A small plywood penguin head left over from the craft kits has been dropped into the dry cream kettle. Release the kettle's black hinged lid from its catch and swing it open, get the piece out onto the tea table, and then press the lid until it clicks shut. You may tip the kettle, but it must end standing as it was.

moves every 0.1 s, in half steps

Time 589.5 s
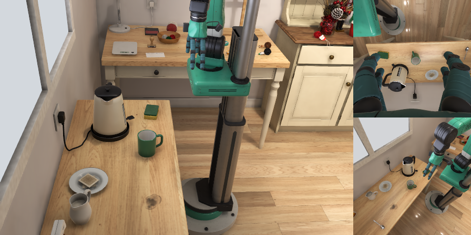C533 R523638569500600500509500400126t518426647i518574647m482574647r482426647e544567641

Rt500501500i500499500m500499500r500501500
R481508506500506500500t500512500i500488500m500488500r500512500
R454520516500516500500
R421534524500526500500t500511499i500489499m500489499r500511499
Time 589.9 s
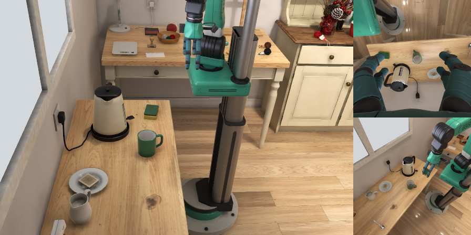C533 R518640571500600500503500400109t518437647i518563647m482563647r482437647e544567641

R399542533500534500500t500507499i500490499m500490499r500510499
R384548537500542500500t500506500i500489500m500489500r500511500
R377552540500546500500t500505500i500488500m500488500r500512500
R375554540500548500500t500506500i500488500m500488500r500512500
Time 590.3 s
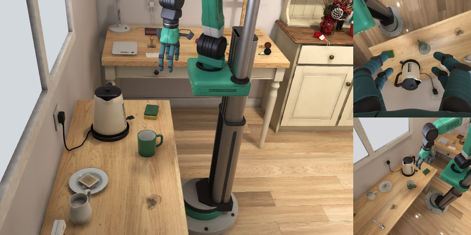C533 R496650578501600500475500403089t518445647i518550647m482550647r482450647e537568639

R375554540502550501500t500507500i500488500m500488500r500512500
R375554540500552503500t500508500i500488500m500488500r500512500
R376554538500556503500t500509500i500488500m500488500r500512500
R375554540500558503500t500509500i500488500m500488500r500512500
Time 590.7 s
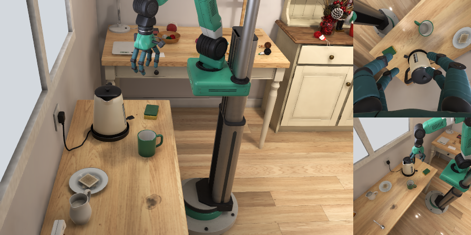C533 R472660585501600500443500418065t518454646i518536647m482536647r482464647e525571635

R375552540502562501500t500509500i500490500m500490500r500506500
R375554540502566501500t500511500i500495500m500495500r500505500
R379552538500570500500t500512500i500496500m500496500r500504500
R387550537499572502500t500501500r500503500
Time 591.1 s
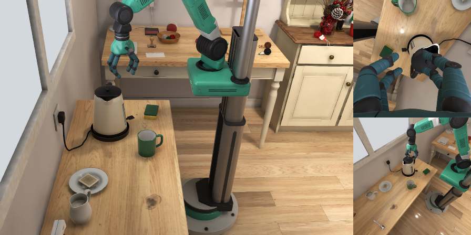C533 R449670593501600500413501450045t518468647i518529647m482529647r482470647e509579632

R399542530500570503500t500506499i500487497m500487497r500514497
R420534526500562503500t500504500i500499500m500499500r500501500
R440526518502550501500t500509499i500492498m500492498r500508498
R463518513500534500500t500502500i500506501m500506501r500495501
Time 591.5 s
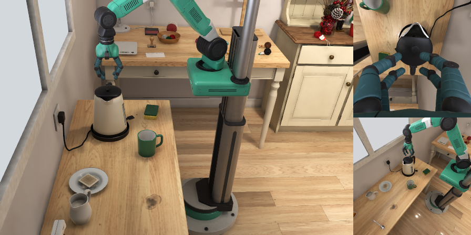C533 R434676597501600500401501487033t518473646i518522645m482522645r482477645e496586631

R484508505
hold
hold
R500500500
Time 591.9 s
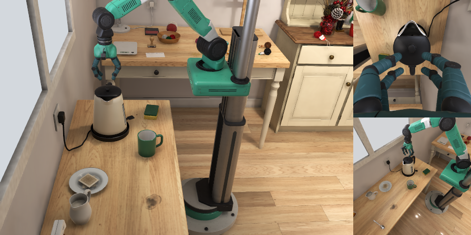C533 R433677598501600500400501491039t518472646i518528646m482528646r482473646e495588631

R500506500t500504500i500496500m500496500r500504500
R500524500499500502500
R501546498i500496500m500496500r500504500
R501554498t500504500i500496500m500496500r500504500
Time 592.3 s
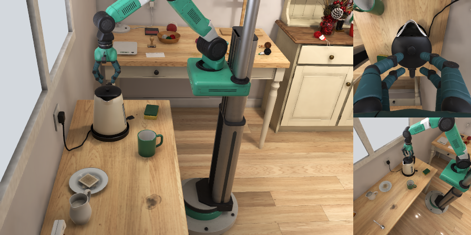C533 R433682598500600500400500490032t518476646i518524646m482524646r482477646e494588631

R500552500502502501500i500496500m500496500r500504500
R500540500t500504500i500496500m500496500r500504500
R500530500500500500500t500504500i500496500m500496500r500504500
R500518500i500496500m500496500r500504500
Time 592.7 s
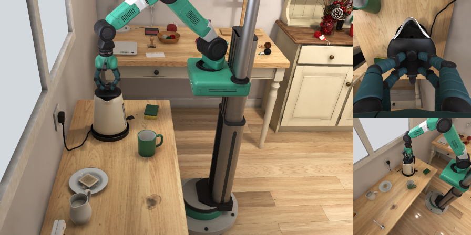C533 R433690598500600500400500491023t518480646i518519646m482519646r482481646e492591629

Rt500504500i500496500m500496500r500504500
Rt500498500i500496500m500496500r500504500
Ri500496500m500496500r500504500
Ri500501500m500496500r500504500
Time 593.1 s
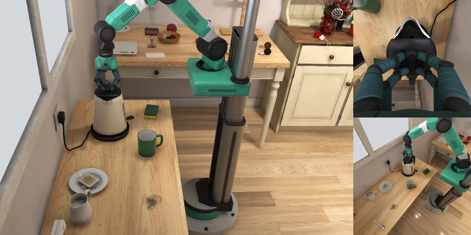C533 R433690598500600500400500491021t518479646i518516647m482515646r482486646e491591629

Ri500501500m500496500r500504500
Rm500496500r500504500
Rt500499500m500496500r500504500
Rm500496500r500504500
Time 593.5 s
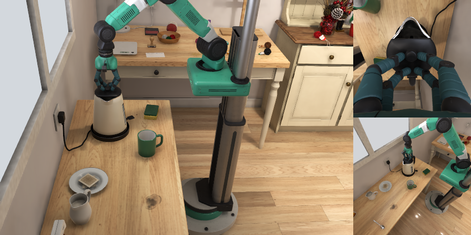C533 R433690598500600500400500491023t518478646i518518647m482511646r482490646e491591629

Rm500496500r500504500
Rm500496500r500504500
Rm500496500r500504500
Rt500502500i500496499m500497499r500503499
Rt500508498i500487496m500489495r500511495
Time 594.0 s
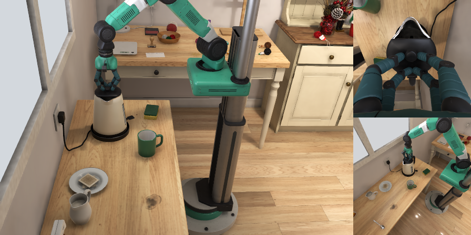C533 R433690598500600500400500491023t518478646i518517647m482507647r482493647e491591629

Rt500504500i500495500m500497500r500503500
R500498500t500501500i500501500
R502494501t500503499i500493498m500493497r500508497
R500492503497500500500t500509496i500484493m500484491r500516491
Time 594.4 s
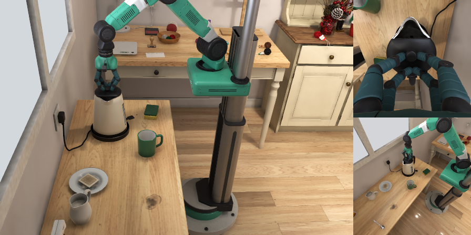C533 R433690598500600500400500491019t518481646i518516647m482507647r482494647e491591629

R499488504494500501500t500514494i500477489m500479487r500521487
R500478510493500500500t500513495i500479490
R500468517488500499500t500513496m500479489r500521489
R498462526486500499500t500512496r500521489
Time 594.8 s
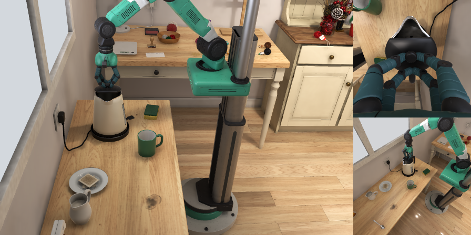C533 R432687599500600495400500491013t518483645i518512645m482505646r482495646e492589632

R497458538483500500500
R498460548481500499500
R496466554482500497500
R494472555482500497500
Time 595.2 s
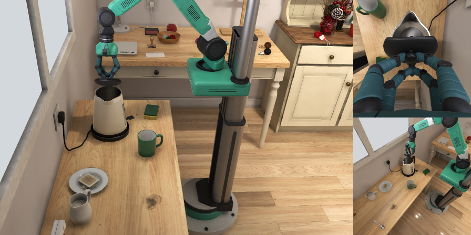C533 R432680607501599483400499491014t518483646i518513645m482505646r482495646e495584641

R496482554484500498500
R498488548486500499500
R498494540488500499500
R499496529493500500500
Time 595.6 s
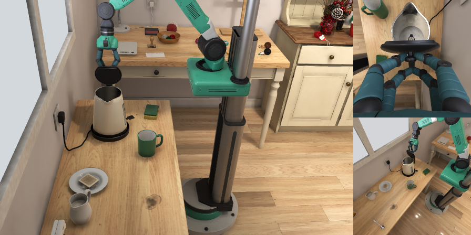C533 R431678615502597475400499491012t518484646i518512645m482505646r482495646e495582648

R499496514496500499500t500513495i500482492m500478489r500522488
R499494504
hold
hold
R500498500t500512495i500483492m500480489r500520490
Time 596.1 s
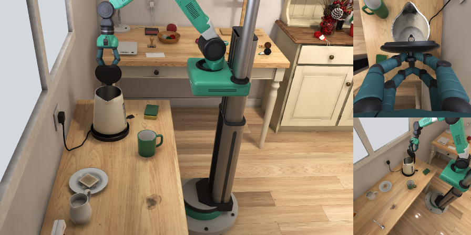C533 R431678618502596472400499491011t519484646i518511645m482505646r482495646e495582649

Rt500497501i500499500m500497499r500504499
Rt500464504i500528505m500534505r500464506
Rt500433494i500565499m500570499r500425496
Rt500427484i500583485m500590483r500410483
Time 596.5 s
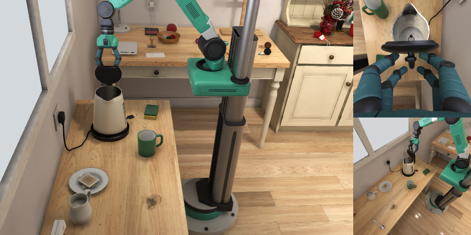C533 R431677618502596472400499491066t519452650i518534651m482532652r482467653e495582649

Rt500453482i500562482m500568478r500433477
Rt500475484i500534483m500537480
Ri500516489m500516489r500486490
Rt500491493m500507495r500494495
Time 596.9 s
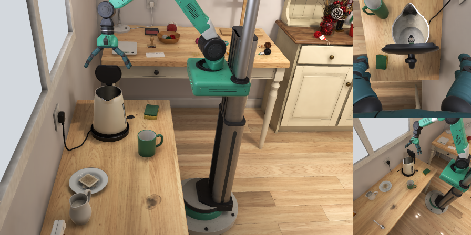C533 R431677618502596472400499491126t519406634i518597633m482599631r482401631e495582649

R501500498t500505503i500488507m500486509r500514509
R510498483504496508500t500506504i500493504m500491505r500508505
R520494465513490517500r500506503
R536490444520484527500
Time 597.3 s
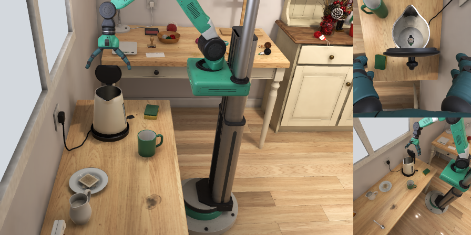C533 R432677615498597475401495489126t519407634i518592635m482592635r482408635e498581647

R541492433525482530500
R548498426529480536500
R550504425531478535500
R552510424536476536500
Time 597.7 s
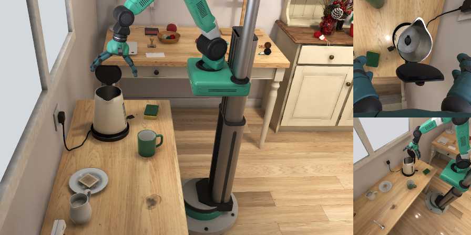C533 R439677604482598489405480476126t519407634i518593634m482593634r482407634e510576639

R547518428539478535500
R543528435541478535500
R538538441544476534500
R530544452548478532500
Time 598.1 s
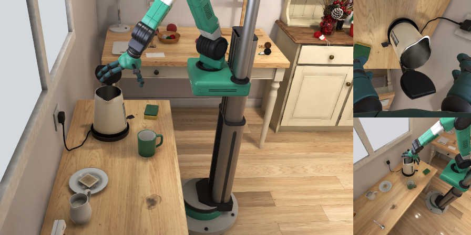C533 R448680591460591509417468455126t519407634i518593634m482593634r482407634e516578625

R521550461549480531500
R511556471550480529500
R502560480552482528500
R497564490554484527500
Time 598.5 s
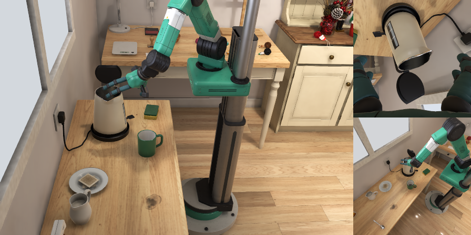C533 R451691585438572532433472432126t519407634i518593634m482593634r482407634e516589607

R491564496556486526500
R489564502555488523500
R486558505550492519500
R490550507545494516500
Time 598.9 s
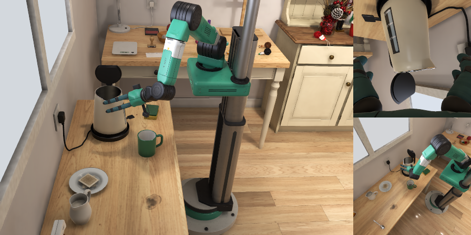C533 R448702585426547548441490420126t519407634i518593634m482593634r482407634e513607589

R491538506536496511500
R495522504523498506500
R498508503509500504500
R500500503
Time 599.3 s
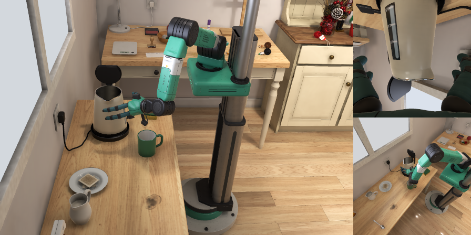C533 R447707586423534554443500418126t519407634i518593634m482593634r482407634e511618583

hold
hold
R477516518t500511508i500490507m500489508r500511508
R457532535t500512509i500489508m500488509r500512509
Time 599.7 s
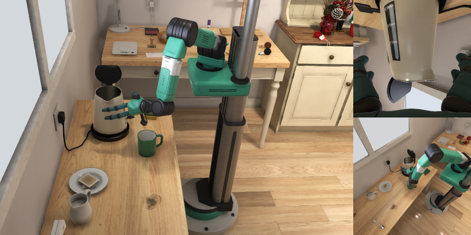C533 R445708588423534554443500418126t519412638i518589637m482589637r482411637e510618583

R443540545498502499500t500512508m500488508r500512508
R448536541t500511507i500486508m500486508r500514508
R457526533t500510505i500486506m500486505r500514505
R466522527t500508503i500486504m500488503r500512503
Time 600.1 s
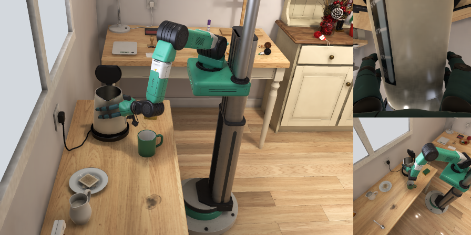C533 R435715595423535554442500418126t519425646i518574646m482572646r482427646e501623586

R478512514t500507501i500489501m500489501r500511501
Rt500495497i500499500m500491500r500501500
Rt500504501i500484505m500486504r500515504
Rt500516505i500469507m500472506r500531506
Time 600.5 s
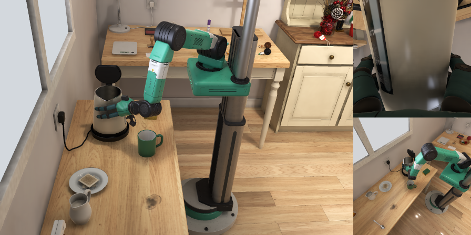C533 R434716596423535554442500418126t519423644i518572646m482568646r482429645e499624587

Rt500526506i500456505m500458504r500545504
Rt500524506
Rm500458503r500544504
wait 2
R498500503
R498480503
R499458502501498498500
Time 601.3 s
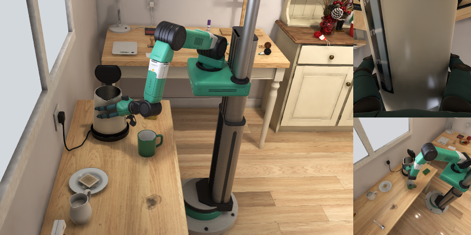C533 R434715596423535554442500418126t519426645i518570647m482567647r482430646e499624587

R500444493509496491500
R507444480517490480500
R512456467524486473500
R513468458530482470500
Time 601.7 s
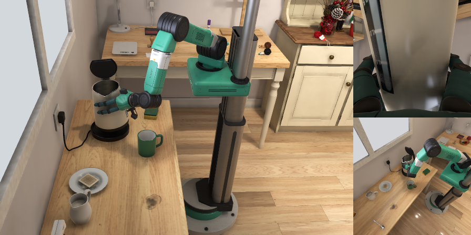C533 R434707594424538553446509416126t519426645i518570647m482567647r482430646e502615590

R517480453532478469500
R518486451531476471500
R520490448533474472500
R522490446533472475500
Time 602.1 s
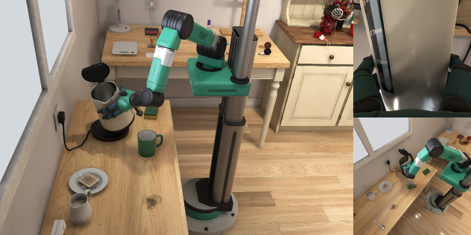C533 R437704584425544549466538414126t519426646i518570647m482567647r482431646e506613589

R525494442535470476500
R527496443534472477500
R528496441535472479500m500460502
R526494440539470481500
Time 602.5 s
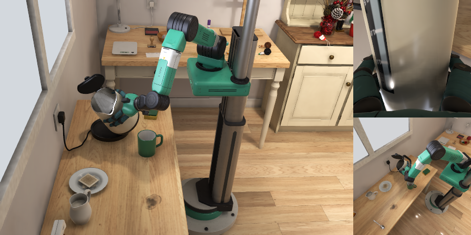C533 R442703573423546544489559420126t519426646i518570647m482567647r482431646e511614585

R529492440539468484500
R531486441538468485500
R532480439538468488500
R531478441540470489500
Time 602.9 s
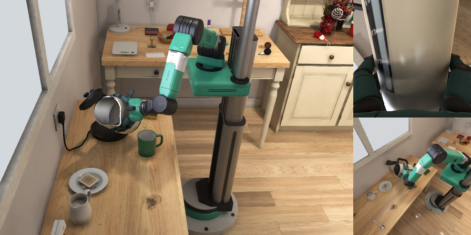C533 R447702561419544538512577437126t519427646i518571647m482568647r482432647e517616581

R531478441540470492500
R532480442540470492500
R534486443541468495500
R533492445540470497500
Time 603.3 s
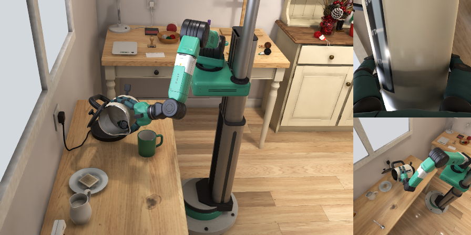C533 R452699551415540533525587458126t519427646i518571646m482568647r482432647e523618578

R533500445540470499500
R532506446542470501500
R532514449542470503500
R531520451543472506500
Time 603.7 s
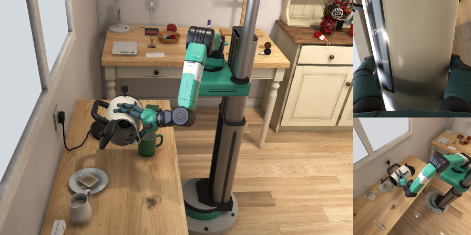C533 R459700539409533524532594492126t519427646i518571646m482568647r482432647e528623574

R530526452543472509500
R528530454543474509500
R526530457543474512500
R525532462544476514500
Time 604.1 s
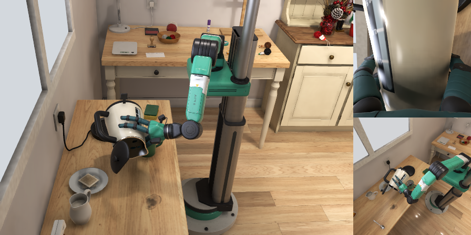C533 R464706529404524515527594523126t518427646i518571646m482568647r482432647e533634569

R523530465543480516500
R522528466544484517500
R519518467546488518500
R515510469546492518500
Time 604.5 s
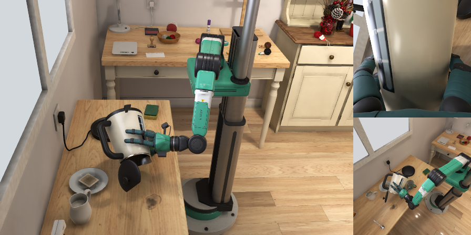C533 R468711523401511509514585551126t518427646i518571646m482568647r482432647e537646565

R513498468545496520500
R512490469541500518500t500520504i500455504m500457503r500542503
R513486472537500517500
R510486480527500514500
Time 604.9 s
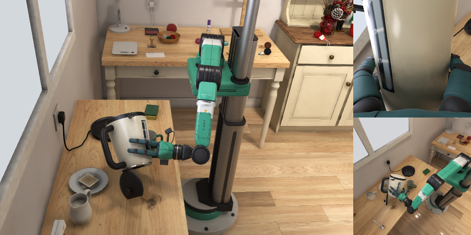C533 R470710516400498509505568573126t518427646i518571647m482568647r482432647e539657564

R505490489516500509500
R502494497506500505500
hold
R502496501499498504500
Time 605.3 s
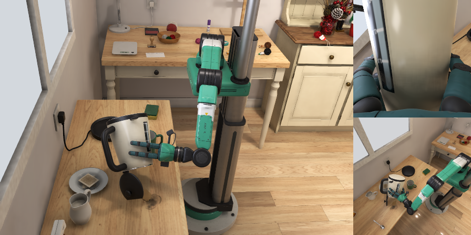C533 R471710515401495508503563578126t518427646i518571647m482568647r482432647e539660564

R500496500
hold
hold
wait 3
R502494501
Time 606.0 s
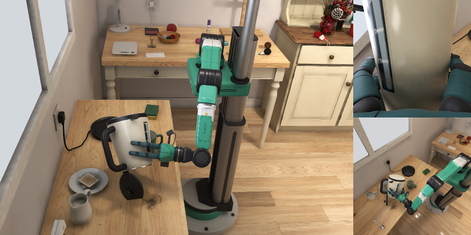C533 R471710515400494508502564577126t518427646i518571647m482568647r482432647e539660564

hold
hold
hold
R497500510491500499500
R494502518479500495500
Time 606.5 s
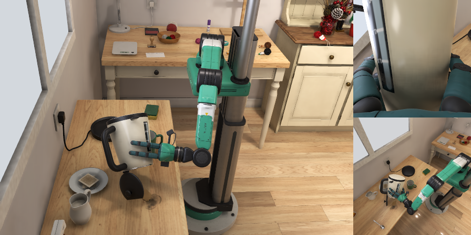C533 R471710515400494508502565576126t518427646i518571647m482568647r482432647e539659564

R489504529468500489500
R488504531462500487500
R485500534459502485500
R487492535457504484500
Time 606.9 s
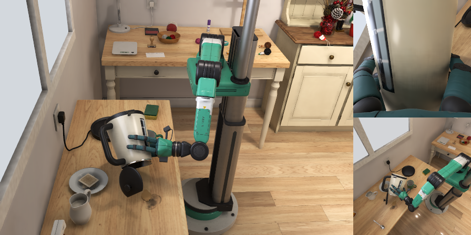C533 R469711521400506508509580559126t518427646i518571646m482568647r482432647e537650565

R485480534456508486500
R484470535458514487500
R481464536459518488500
R479462539461522489500
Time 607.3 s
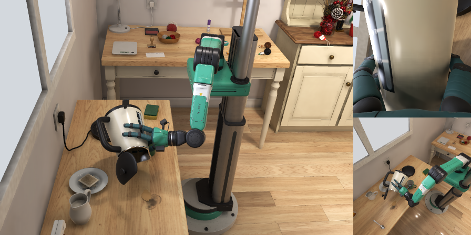C533 R465708527403519512522592532126t518427646i518571646m482568647r482432647e534637568

R478462541461524492500
R476462544462526495500
R473464547461526496500
R474466550462526497500
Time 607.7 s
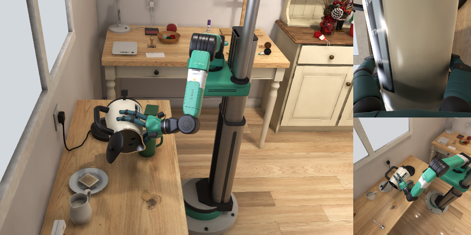C533 R461702536407530521531595502126t518427646i518571646m482568647r482432647e530626572

R474474550464528499500
R472480552463530500500
R471488553463530503500
R469494557465530504500
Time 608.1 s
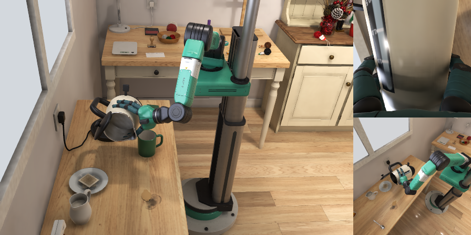C533 R455698546412538529529591471126t519427646i518571646m482568647r482432647e525619577

R471502558468530507500
R471508558468530507500
R472512559469530509500t500519504i500454504r500541503
R473514562467530511500
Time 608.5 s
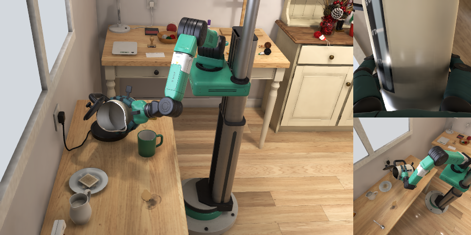C533 R449700557417543536518582445126t519427646i518571646m482568647r482432647e519616580

R474514560468530514500
R472510559468530517500m500456503
R473504557470530518500
R475500558470530518500
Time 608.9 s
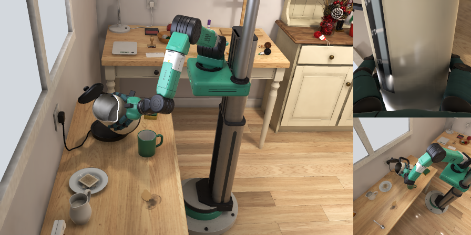C533 R444703568421544542498567426126t519427646i518571647m482568647r482432647e513615583

R477498560469530519500
R477496560470528520500
R478496558471528523500
R479498556472526524500
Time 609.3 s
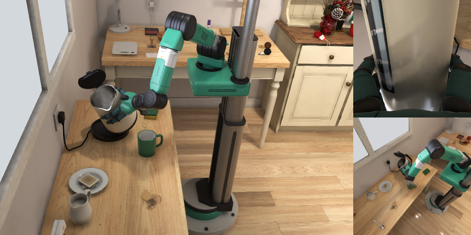C533 R439703580424544547475547416126t519427646i518571647m482568647r482432647e508613587

R483502554473526527500
R484504553474526528500
R486506549473524530500i500453504
R488510543475522531500
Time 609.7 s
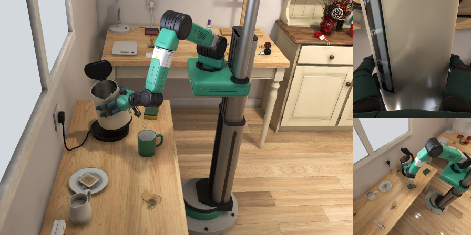C533 R435705590425540552453523415126t519427646i518571647m482567647r482431647e504614590

R491514536476518530500
R496520526480514528500
R501530513487508518500
R504540501496504509500
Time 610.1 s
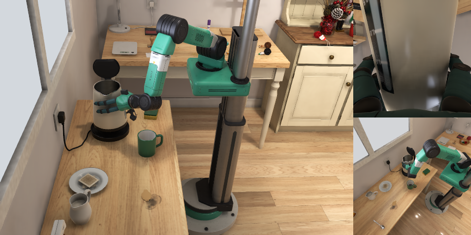C533 R434709596423535554443501418126t519426645i518570647m482566647r482430646e500619589

R505536494
R504528495
R503514500
R502508501
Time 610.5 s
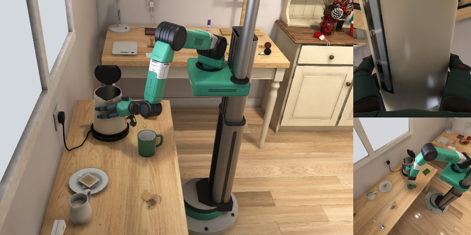C533 R434715595423534554442500418126t519426645i518570647m482566647r482430646e500624586

hold
hold
R500502500t500522505i500456503m500459502
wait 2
R500504500498498499500t500511504i500478505m500479504r500522505
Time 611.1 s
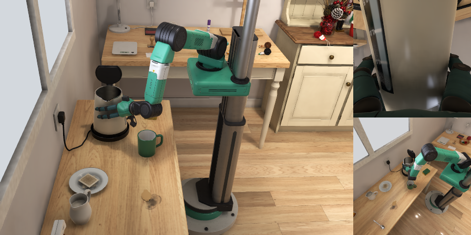C533 R434715595423534554442500418126t519425645i518569647m482566648r482430646e499625586

R501502498t500501500i500500501m500500501r500500501
R502502497t500498500i500502500m500502500r500498500
R504500495t500496499i500504499m500504500r500496500
R514492488t500492496i500509495m500511496r500491496
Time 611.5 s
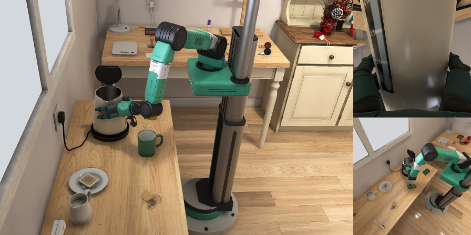C533 R435716595423535553443500418126t518422644i518572647m482569647r482426646e500624586

R526482482t500484489i500521487m500524487r500480488
R539472474t500488492i500517490m500519489r500483489
R545468468t500493495i500511493m500512492r500490493
R546468467r500498498
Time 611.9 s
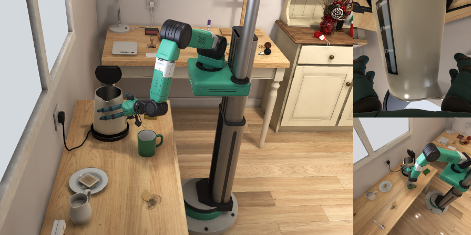C533 R441711590423535553443499418126t518408636i518590637m482590637r482409636e505621584

R544470470t500501500
R529480481
hold
hold
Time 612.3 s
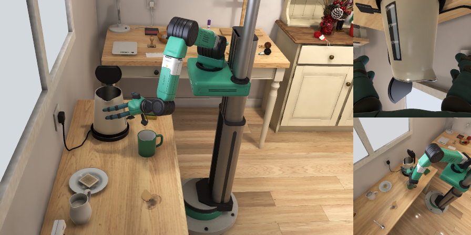C533 R447707586423535553443500418126t518409635i518591636m482590636r482409636e511618583

hold
R500500500
hold
hold
R498500499
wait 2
R500502500
hold
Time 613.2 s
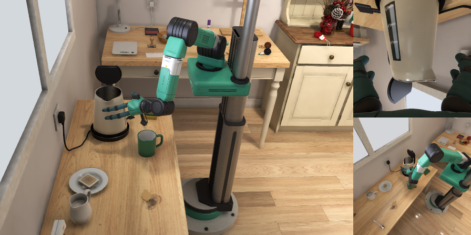C533 R447707586423535553443500418126t518409635i518591636m482590636r482410636e510618583

hold
Rt500501501i500499501m500499501r500501501
Rt500505504i500495503m500495503r500505503
Rt500511507i500489507m500490507r500510507
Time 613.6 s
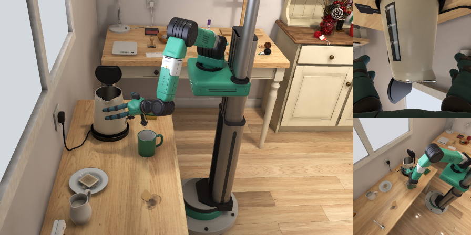C533 R447708586423535553443499418126t518412638i518588638m482588638r482412637e510618583

Rt500515509i500486509m500486509r500514509
Rt500513508i500487508m500488508r500513508
Ri500492505
Rt500502502
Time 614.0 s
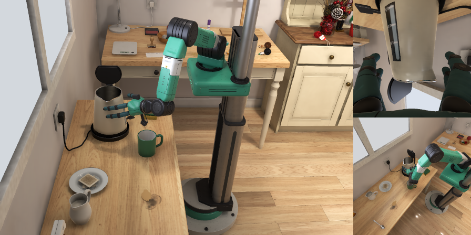C533 R447708586423535553443499418126t518426647i518575646m482576646r482425646e510618583

Rm500498501
hold
R501492498492502501500t500512499i500488500m500487500r500513500
R502478497476506505500t500512500
R502464494460510508500i500489500m500489500r500512500
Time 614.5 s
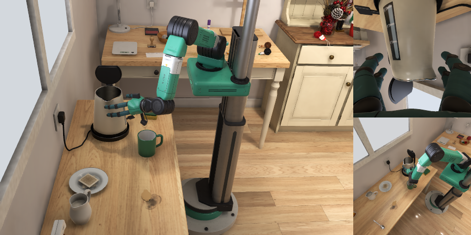C533 R447706586423537552442494419113t518435647i518565647m482564647r482436647e511616584

R504456491447514511500t500507499i500490499m500490499r500511499
R506452485439516513500t500506500i500489500m500494500r500512500
R510452480433520511500t500505500i500489500m500502500r500512500
R511458471431522510500t500506500i500488500r500513497
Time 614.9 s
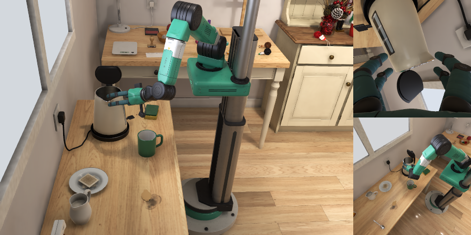C533 R448698583425550544436461434094t518443647i518553647m482558647r482449646e514603592

R513466465433524508500t500507500i500488497r500513493
R516472457434526506500t500508500i500488493r500513488
R520476452433530503500t500509500i500487486r500505494
R519480447434532502500t500508498i500496493r500504493
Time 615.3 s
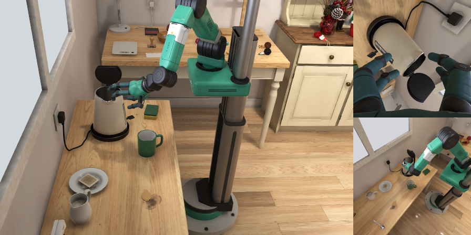C533 R451692575429563531429436470069t518452647i518537640m482562647r482465637e518594598

R521488444435534497500t500507495i500497493r500502495
R523494438436534496500t500507492i500499496
R525498434437536494500t500507491r500501498
R525502432439540493500
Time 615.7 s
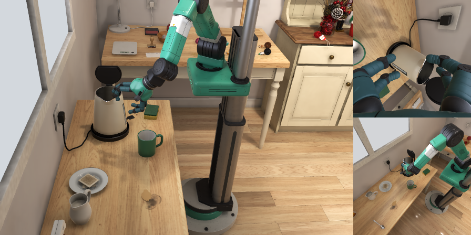C533 R456691563436575517426434515055t518462639i518533632m482562647r482467632e520591601

R524506429441542489500t500503496
R526512427442542488500
R530516425445542484500t500501498
R529520422446544483500t500502497
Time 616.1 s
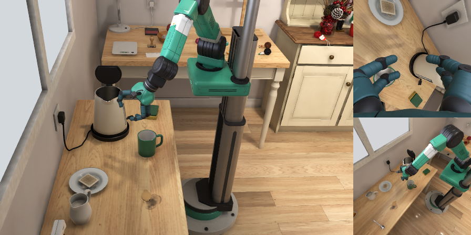C533 R460693551444583505431450552052t518465635i518533632m482562647r482467632e521592599

R529522422446546478500t500502499i500499500m500499500r500501500
R528526421448546477500t500502503i500492498m500489501r500507498
R529530422450548476500t500497504i500499500m500496500r500499500
R529534422453548473500t500500498i500501500m500489499r500499500
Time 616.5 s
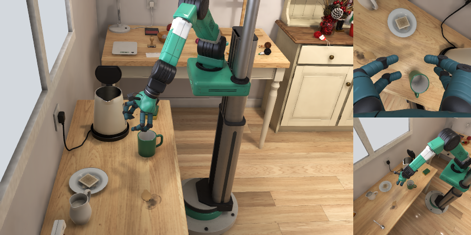C533 R467698534456589489451487586046t518467636i518529631m482556647r482470631e520596595

R529536422455550470500i500504501m500491499
R527536426456548468500m500490500
R527540426460548466500m500488494
R526542427461550465500m500488490
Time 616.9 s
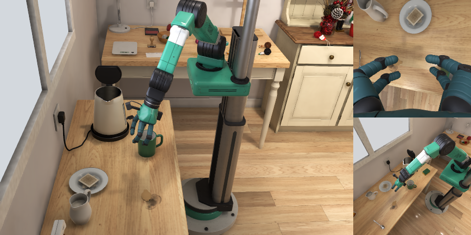C533 R473705519469592475482520596049t518467632i518533632m482545646r482468632e518603590

R524544429464550461500t500499501m500488486
R523546435465550460500t500504502i500491498m500491502r500508498
R523548438467548457500t500500501i500501500m500501500r500499500
R521550441471548454500t500501501i500497499m500497498r500503499
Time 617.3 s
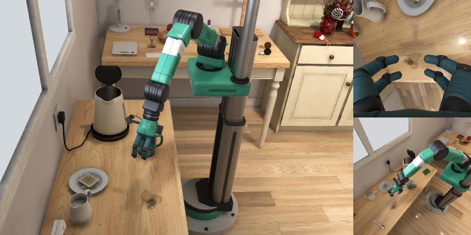C533 R478714505483591462523541588044t518469634i518529631m482534640r482471631e514613585

R520550445472548453500t500499498i500504501m500499492r500496501
R519550450475548450500
R516552455478548449500
R514552461480546446500
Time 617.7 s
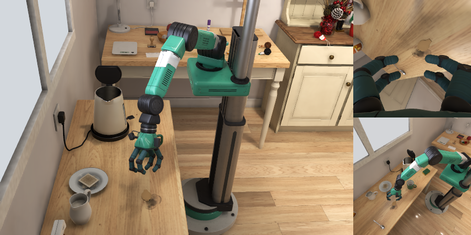C533 R482723495498587451561540568048t518468632i518532632m482532632r482468632e510624580

R509552467483546445500
R509550474486542445500
R505548479487540446500
R504544488489534450500
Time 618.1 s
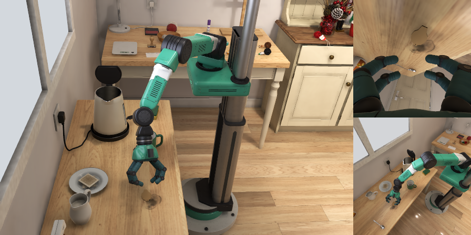C533 R484733490513580442588518544048t518468632i518532632m482533632r482467632e505636578

R500534493493528458500
R501522496496518472500
R501512498498510486500
hold
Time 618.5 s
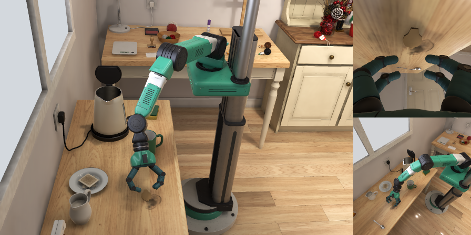C533 R484738488520575436595500530048t518468632i518532632m482533632r482467632e501643578

hold
hold
R502520501i500500499m500500499
R502538501500498500500
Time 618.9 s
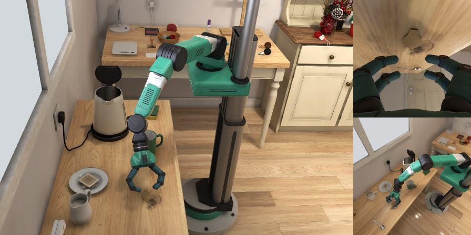C533 R484738488520575436595500530048t518468632i518532632m482533632r482467632e501643578

R503546502
R500536500
R500524500
R500514500
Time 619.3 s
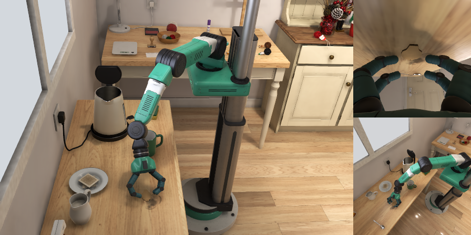C533 R485746489521575437595500531048t518468632i518532631m482533631r482467632e501649577

hold
hold
Rt500505499i500494500m500494499r500506499
Rt500511499i500488500m500488499r500512499
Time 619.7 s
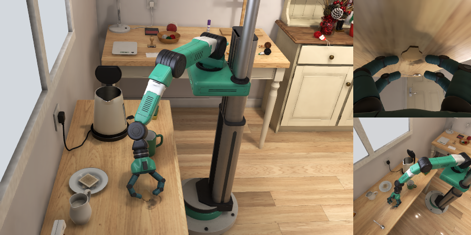C533 R485746489520574436595500531044t518470631i518531631m482530631r482470631e501650577

hold
R500504500t500505500i500495500m500495500r500506500
Rt500498500i500499500r500501500
Rt500500499i500496498m500498499r500502499
Rt500503498i500492497m500494497r500506497
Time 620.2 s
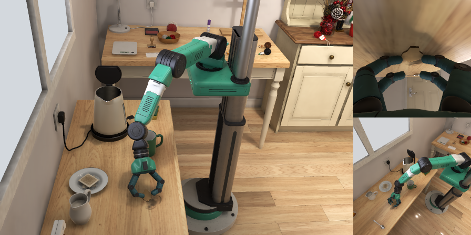C533 R485747489521575437595500531033t518475631i518525630m482522631r482478631e501650577

Rt500506498i500490497m500491497r500509496
Ri500490497m500493497r500507497
R500498500t500507498i500489497m500495499r500505499
R500490500499498502500
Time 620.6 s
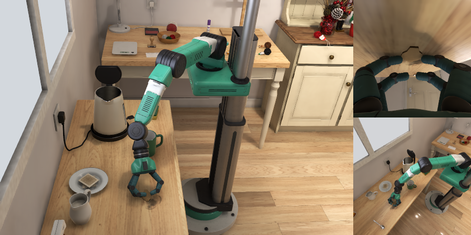C533 R485746489520575437595500531032t518476631i518524631m482514627r482486627e501650577

R502480501494490508500
R503470502490480517500t500505497i500492497m500503501r500497501
R506470502486466529500t500503498i500495498m500505502r500495502
R506474502483456537500
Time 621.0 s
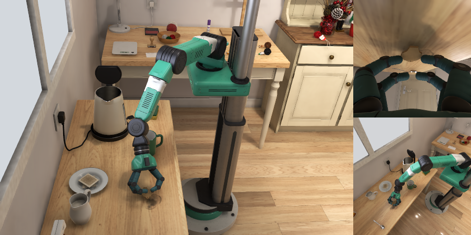C533 R485743489520573435592508538032t518475631i518524631m482514628r482486628e501645578

R506480502479448542500
R503482502477446545500
R502482501475446548500
R502486501475448548500
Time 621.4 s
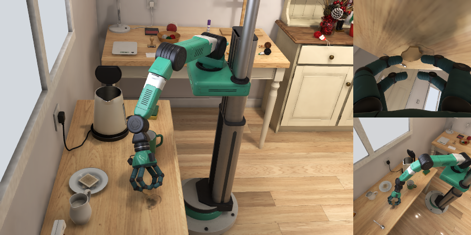C533 R486738489523570432564542564032t518475631i518524631m482518629r482483629e501642579

R499490502475448548500
R497492500475450548500i500494498
R496496499474450550500t500504499m500499500r500501500
R496498499475452551500
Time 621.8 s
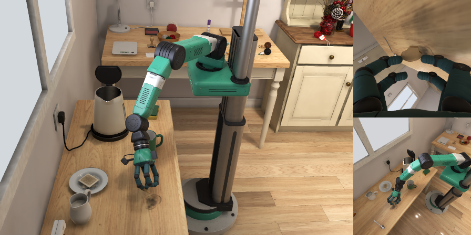C533 R486736489524565428523568570032t518475631i518524631m482518629r482483629e499642580

R493500500474450553500t500505498i500493497m500499499r500501499
R490502497474452553500m500499499r500501499
R487504498473452554500
R488506496474454553500
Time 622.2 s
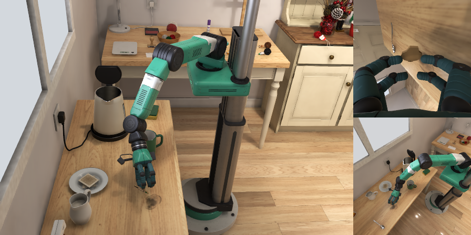C533 R484736489526561425476579557032t518475631i518524631m482517628r482484629e498644580

R488508496473454554500
R486510495471456553500
R486514495470456555500
R483512493472458556500
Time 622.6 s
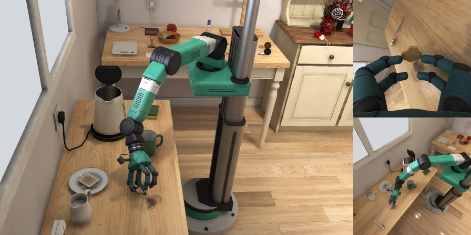C533 R482738488527557422436571529032t518475631i518524631m482517628r482484628e495649581

R485514494472458556500
R483514493472458556500
R485518494471460558500
R485518494471462558500
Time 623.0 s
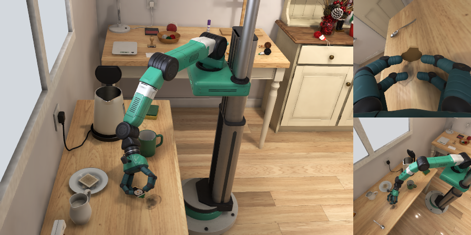C533 R479740487529553420413549501032t518475631i518524631m482517628r482484628e493656582

R487520493472464556500
R487518493474468550500
R491514496478474544500
R494512498483478534500
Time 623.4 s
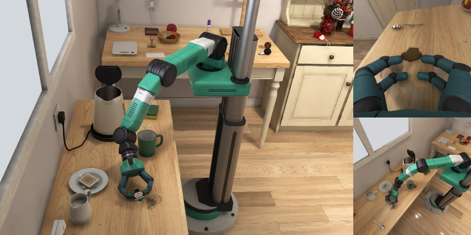C533 R477744485529548417405509471032t518475631i518524631m482517628r482484628e492663582

R497506498490488520500
Rt500503499i500494498m500501501r500499501
Ri500495498m500502501r500498501
hold
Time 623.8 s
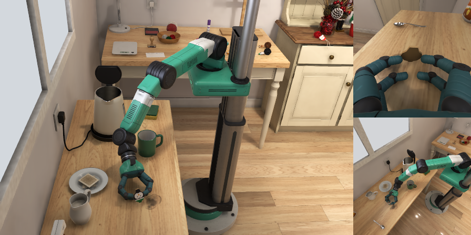C533 R476745485530547417406500466032t518475631i518524631m482517629r482483629e492665583

hold
R499500502t500502499i500497499m500499500r500501500
Rt500500499i500499500m500499500r500501500
R499500504t500498500i500502500m500501500r500499500
R497500508t500495500i500505500m500504500r500496500
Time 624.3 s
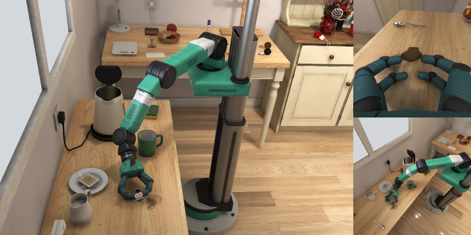C533 R476745485530547417406500466033t518475631i518524631m482518629r482483629e491665583

R494494518t500490500i500511502m500513500r500487500
R489486529t500489506i500512507m500517508r500482508
R485466541i500509506m500515508
R484454545500498500500
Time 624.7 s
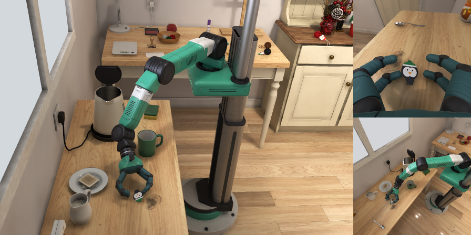C533 R474742490529547417406500466056t518463636i518536637m482533635r482467635e489659584

R488460533r500496502
hold
Rt500501500m500501500
hold
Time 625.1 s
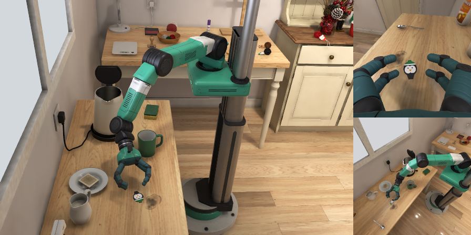C533 R473737494530547417406500466058t518463637i518537638m482536637r482463637e487653586

hold
R499472502509502501500t500503497i500498498m500498498r500502498
R499444504520502502500t500504499i500494499m500495499r500505499
R495408516526504504500t500501498i500497496m500498496r500502496
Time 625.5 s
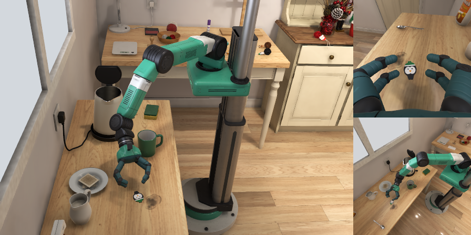C533 R473733495529551419406501466053t518466635i518535636m482535636r482465636e488647587

R491398533526504504500t500501500i500497499m500497499r500503499
R482392549526504504500t500505499i500492498m500492498r500508498
R477394562526504504500t500500499i500501500m500500499r500499500
R476400574525504503500t500502500i500496498m500496498r500504498
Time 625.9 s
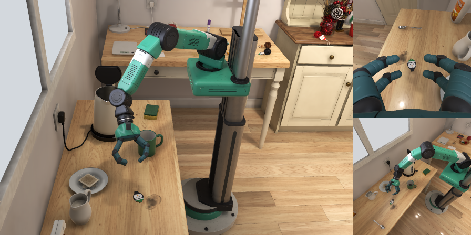C533 R470713503525565429405503470044t518469635i518529635m482529634r482470634e492624592

R474408580520502502500t500497499i500505499m500505499r500496499
R471414585520502502500r500497499
R469418591522502504500
R470424597522504504500
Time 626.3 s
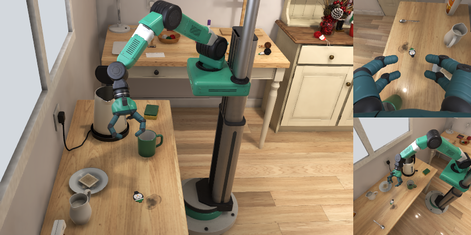C533 R464697519522575438404505472051t518466634i518533634m482533633r482467633e494607603

R470430599518502503500
R468434603516502502500
R464438605518502503500
R465444606519504504500
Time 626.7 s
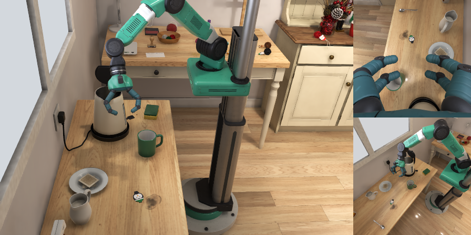C533 R459685536520581445403506475052t518466634i518534633m482534633r482466633e496595615

R465450606519504504500
R466454609518502503500
R463456612518502503500
R463462612518502503500
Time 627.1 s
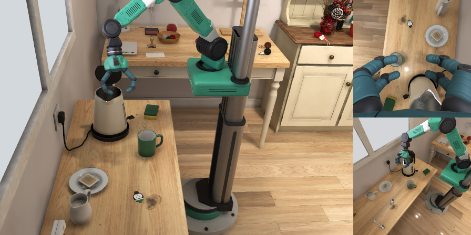C533 R451675560516588455403506478052t518466634i518534633m482534633r482466633e498587626

R463466612518504503500
R462470613519504504500
R463472616521504505500
R464478615523504506500
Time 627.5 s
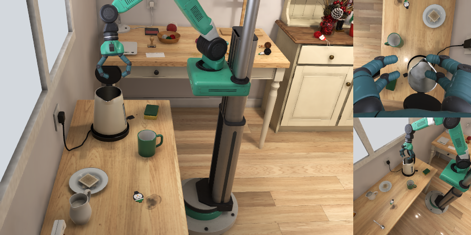C533 R444669582512593466402506481052t518466634i518534633m482534633r482466633e499583635

R464482615523506506500
R463490616524506508500
R461496618527506507500
R463508616533508509500
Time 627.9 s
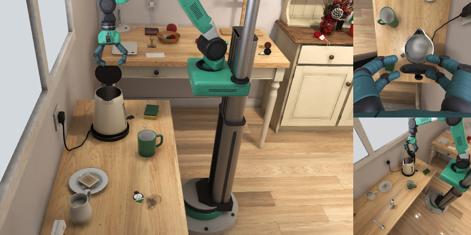C533 R437666605507598480401504486052t518466634i518534633m482534633r482466633e500581642

R466522601536508511500
R476542554530506510500
R488558499520504507500
R500560438
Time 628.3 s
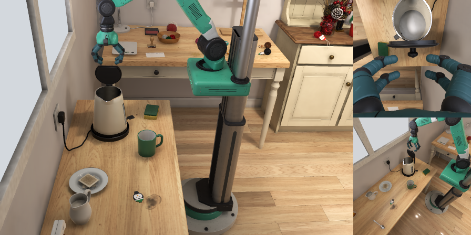C533 R431673618501600498400501491052t518466634i518534633m482534633r482466633e497582642

R506554403
R508554394502500501500
R508562407
R507566436
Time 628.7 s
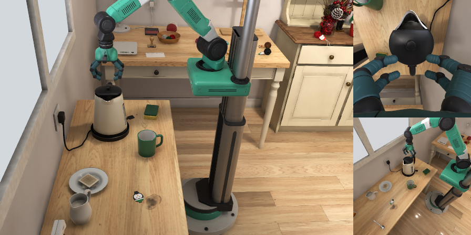C533 R433684600500600500400500491052t518466634i518534633m482534633r482466633e493589631

R504562464
R502550487
R500536497
R500526500
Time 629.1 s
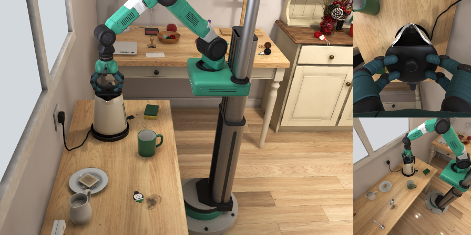C533 R433694595500600500400500491052t518466633i518534633m482534633r482466633e490593627

R500524500t500500499
R500528500m500500501
R500526500
R500526500t500501501m500500503
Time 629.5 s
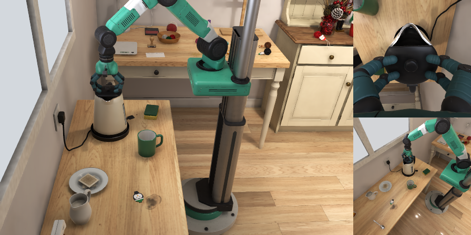C533 R433695595499600500400499491052t518466632i518534632m482534631r482465632e490593627

R500526500r500501502
Rt500501502
Rm500501504r500501503
Ri500501502
R500514500t500496508i500509514m500508516r500493515
R500488500t500481514i500526516m500526518r500475517
R501460496t500469513i500541512m500538514r500462513
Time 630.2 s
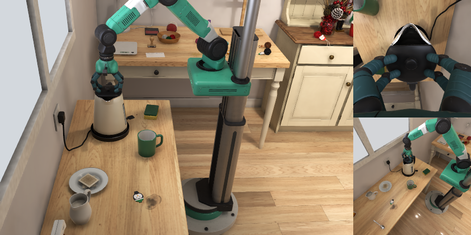C533 R433692595498600500400498491065t518460640i518542644m482535642r482462643e491592627

R500442490t500468507i500537502m500543504r500459503
R498416479i500518498m500525497r500479498
R506404472t500489499i500503499m500508498r500494498
R505412466m500499500r500502500
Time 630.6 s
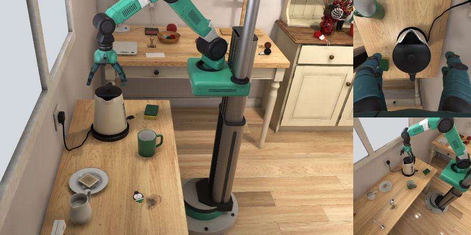C533 R433681593500600500400500491126t518429648i518576647m482576647r482424647e494589628

R502430470m500498500
R500450480
R501474491
hold
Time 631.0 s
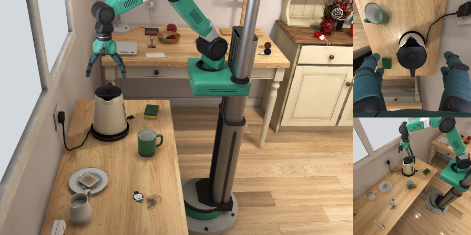C533 R434668588500600500400500491126t518426647i518574647m482574647r482426647e496588627

hold
hold
hold
R500500500
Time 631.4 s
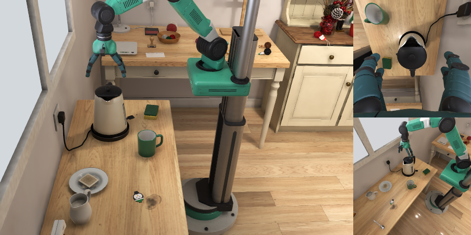C533 R434668588500600500400500491126t518426647i518574647m482574647r482426647e496588627

hold
hold
hold
hold
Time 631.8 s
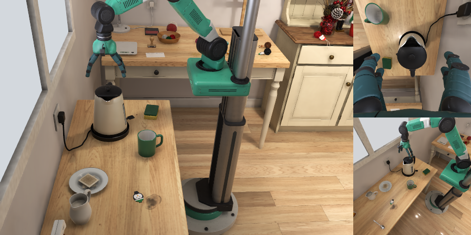C533 R434668588500600500400500491126t518426647i518574647m482574647r482426647e496588627

done
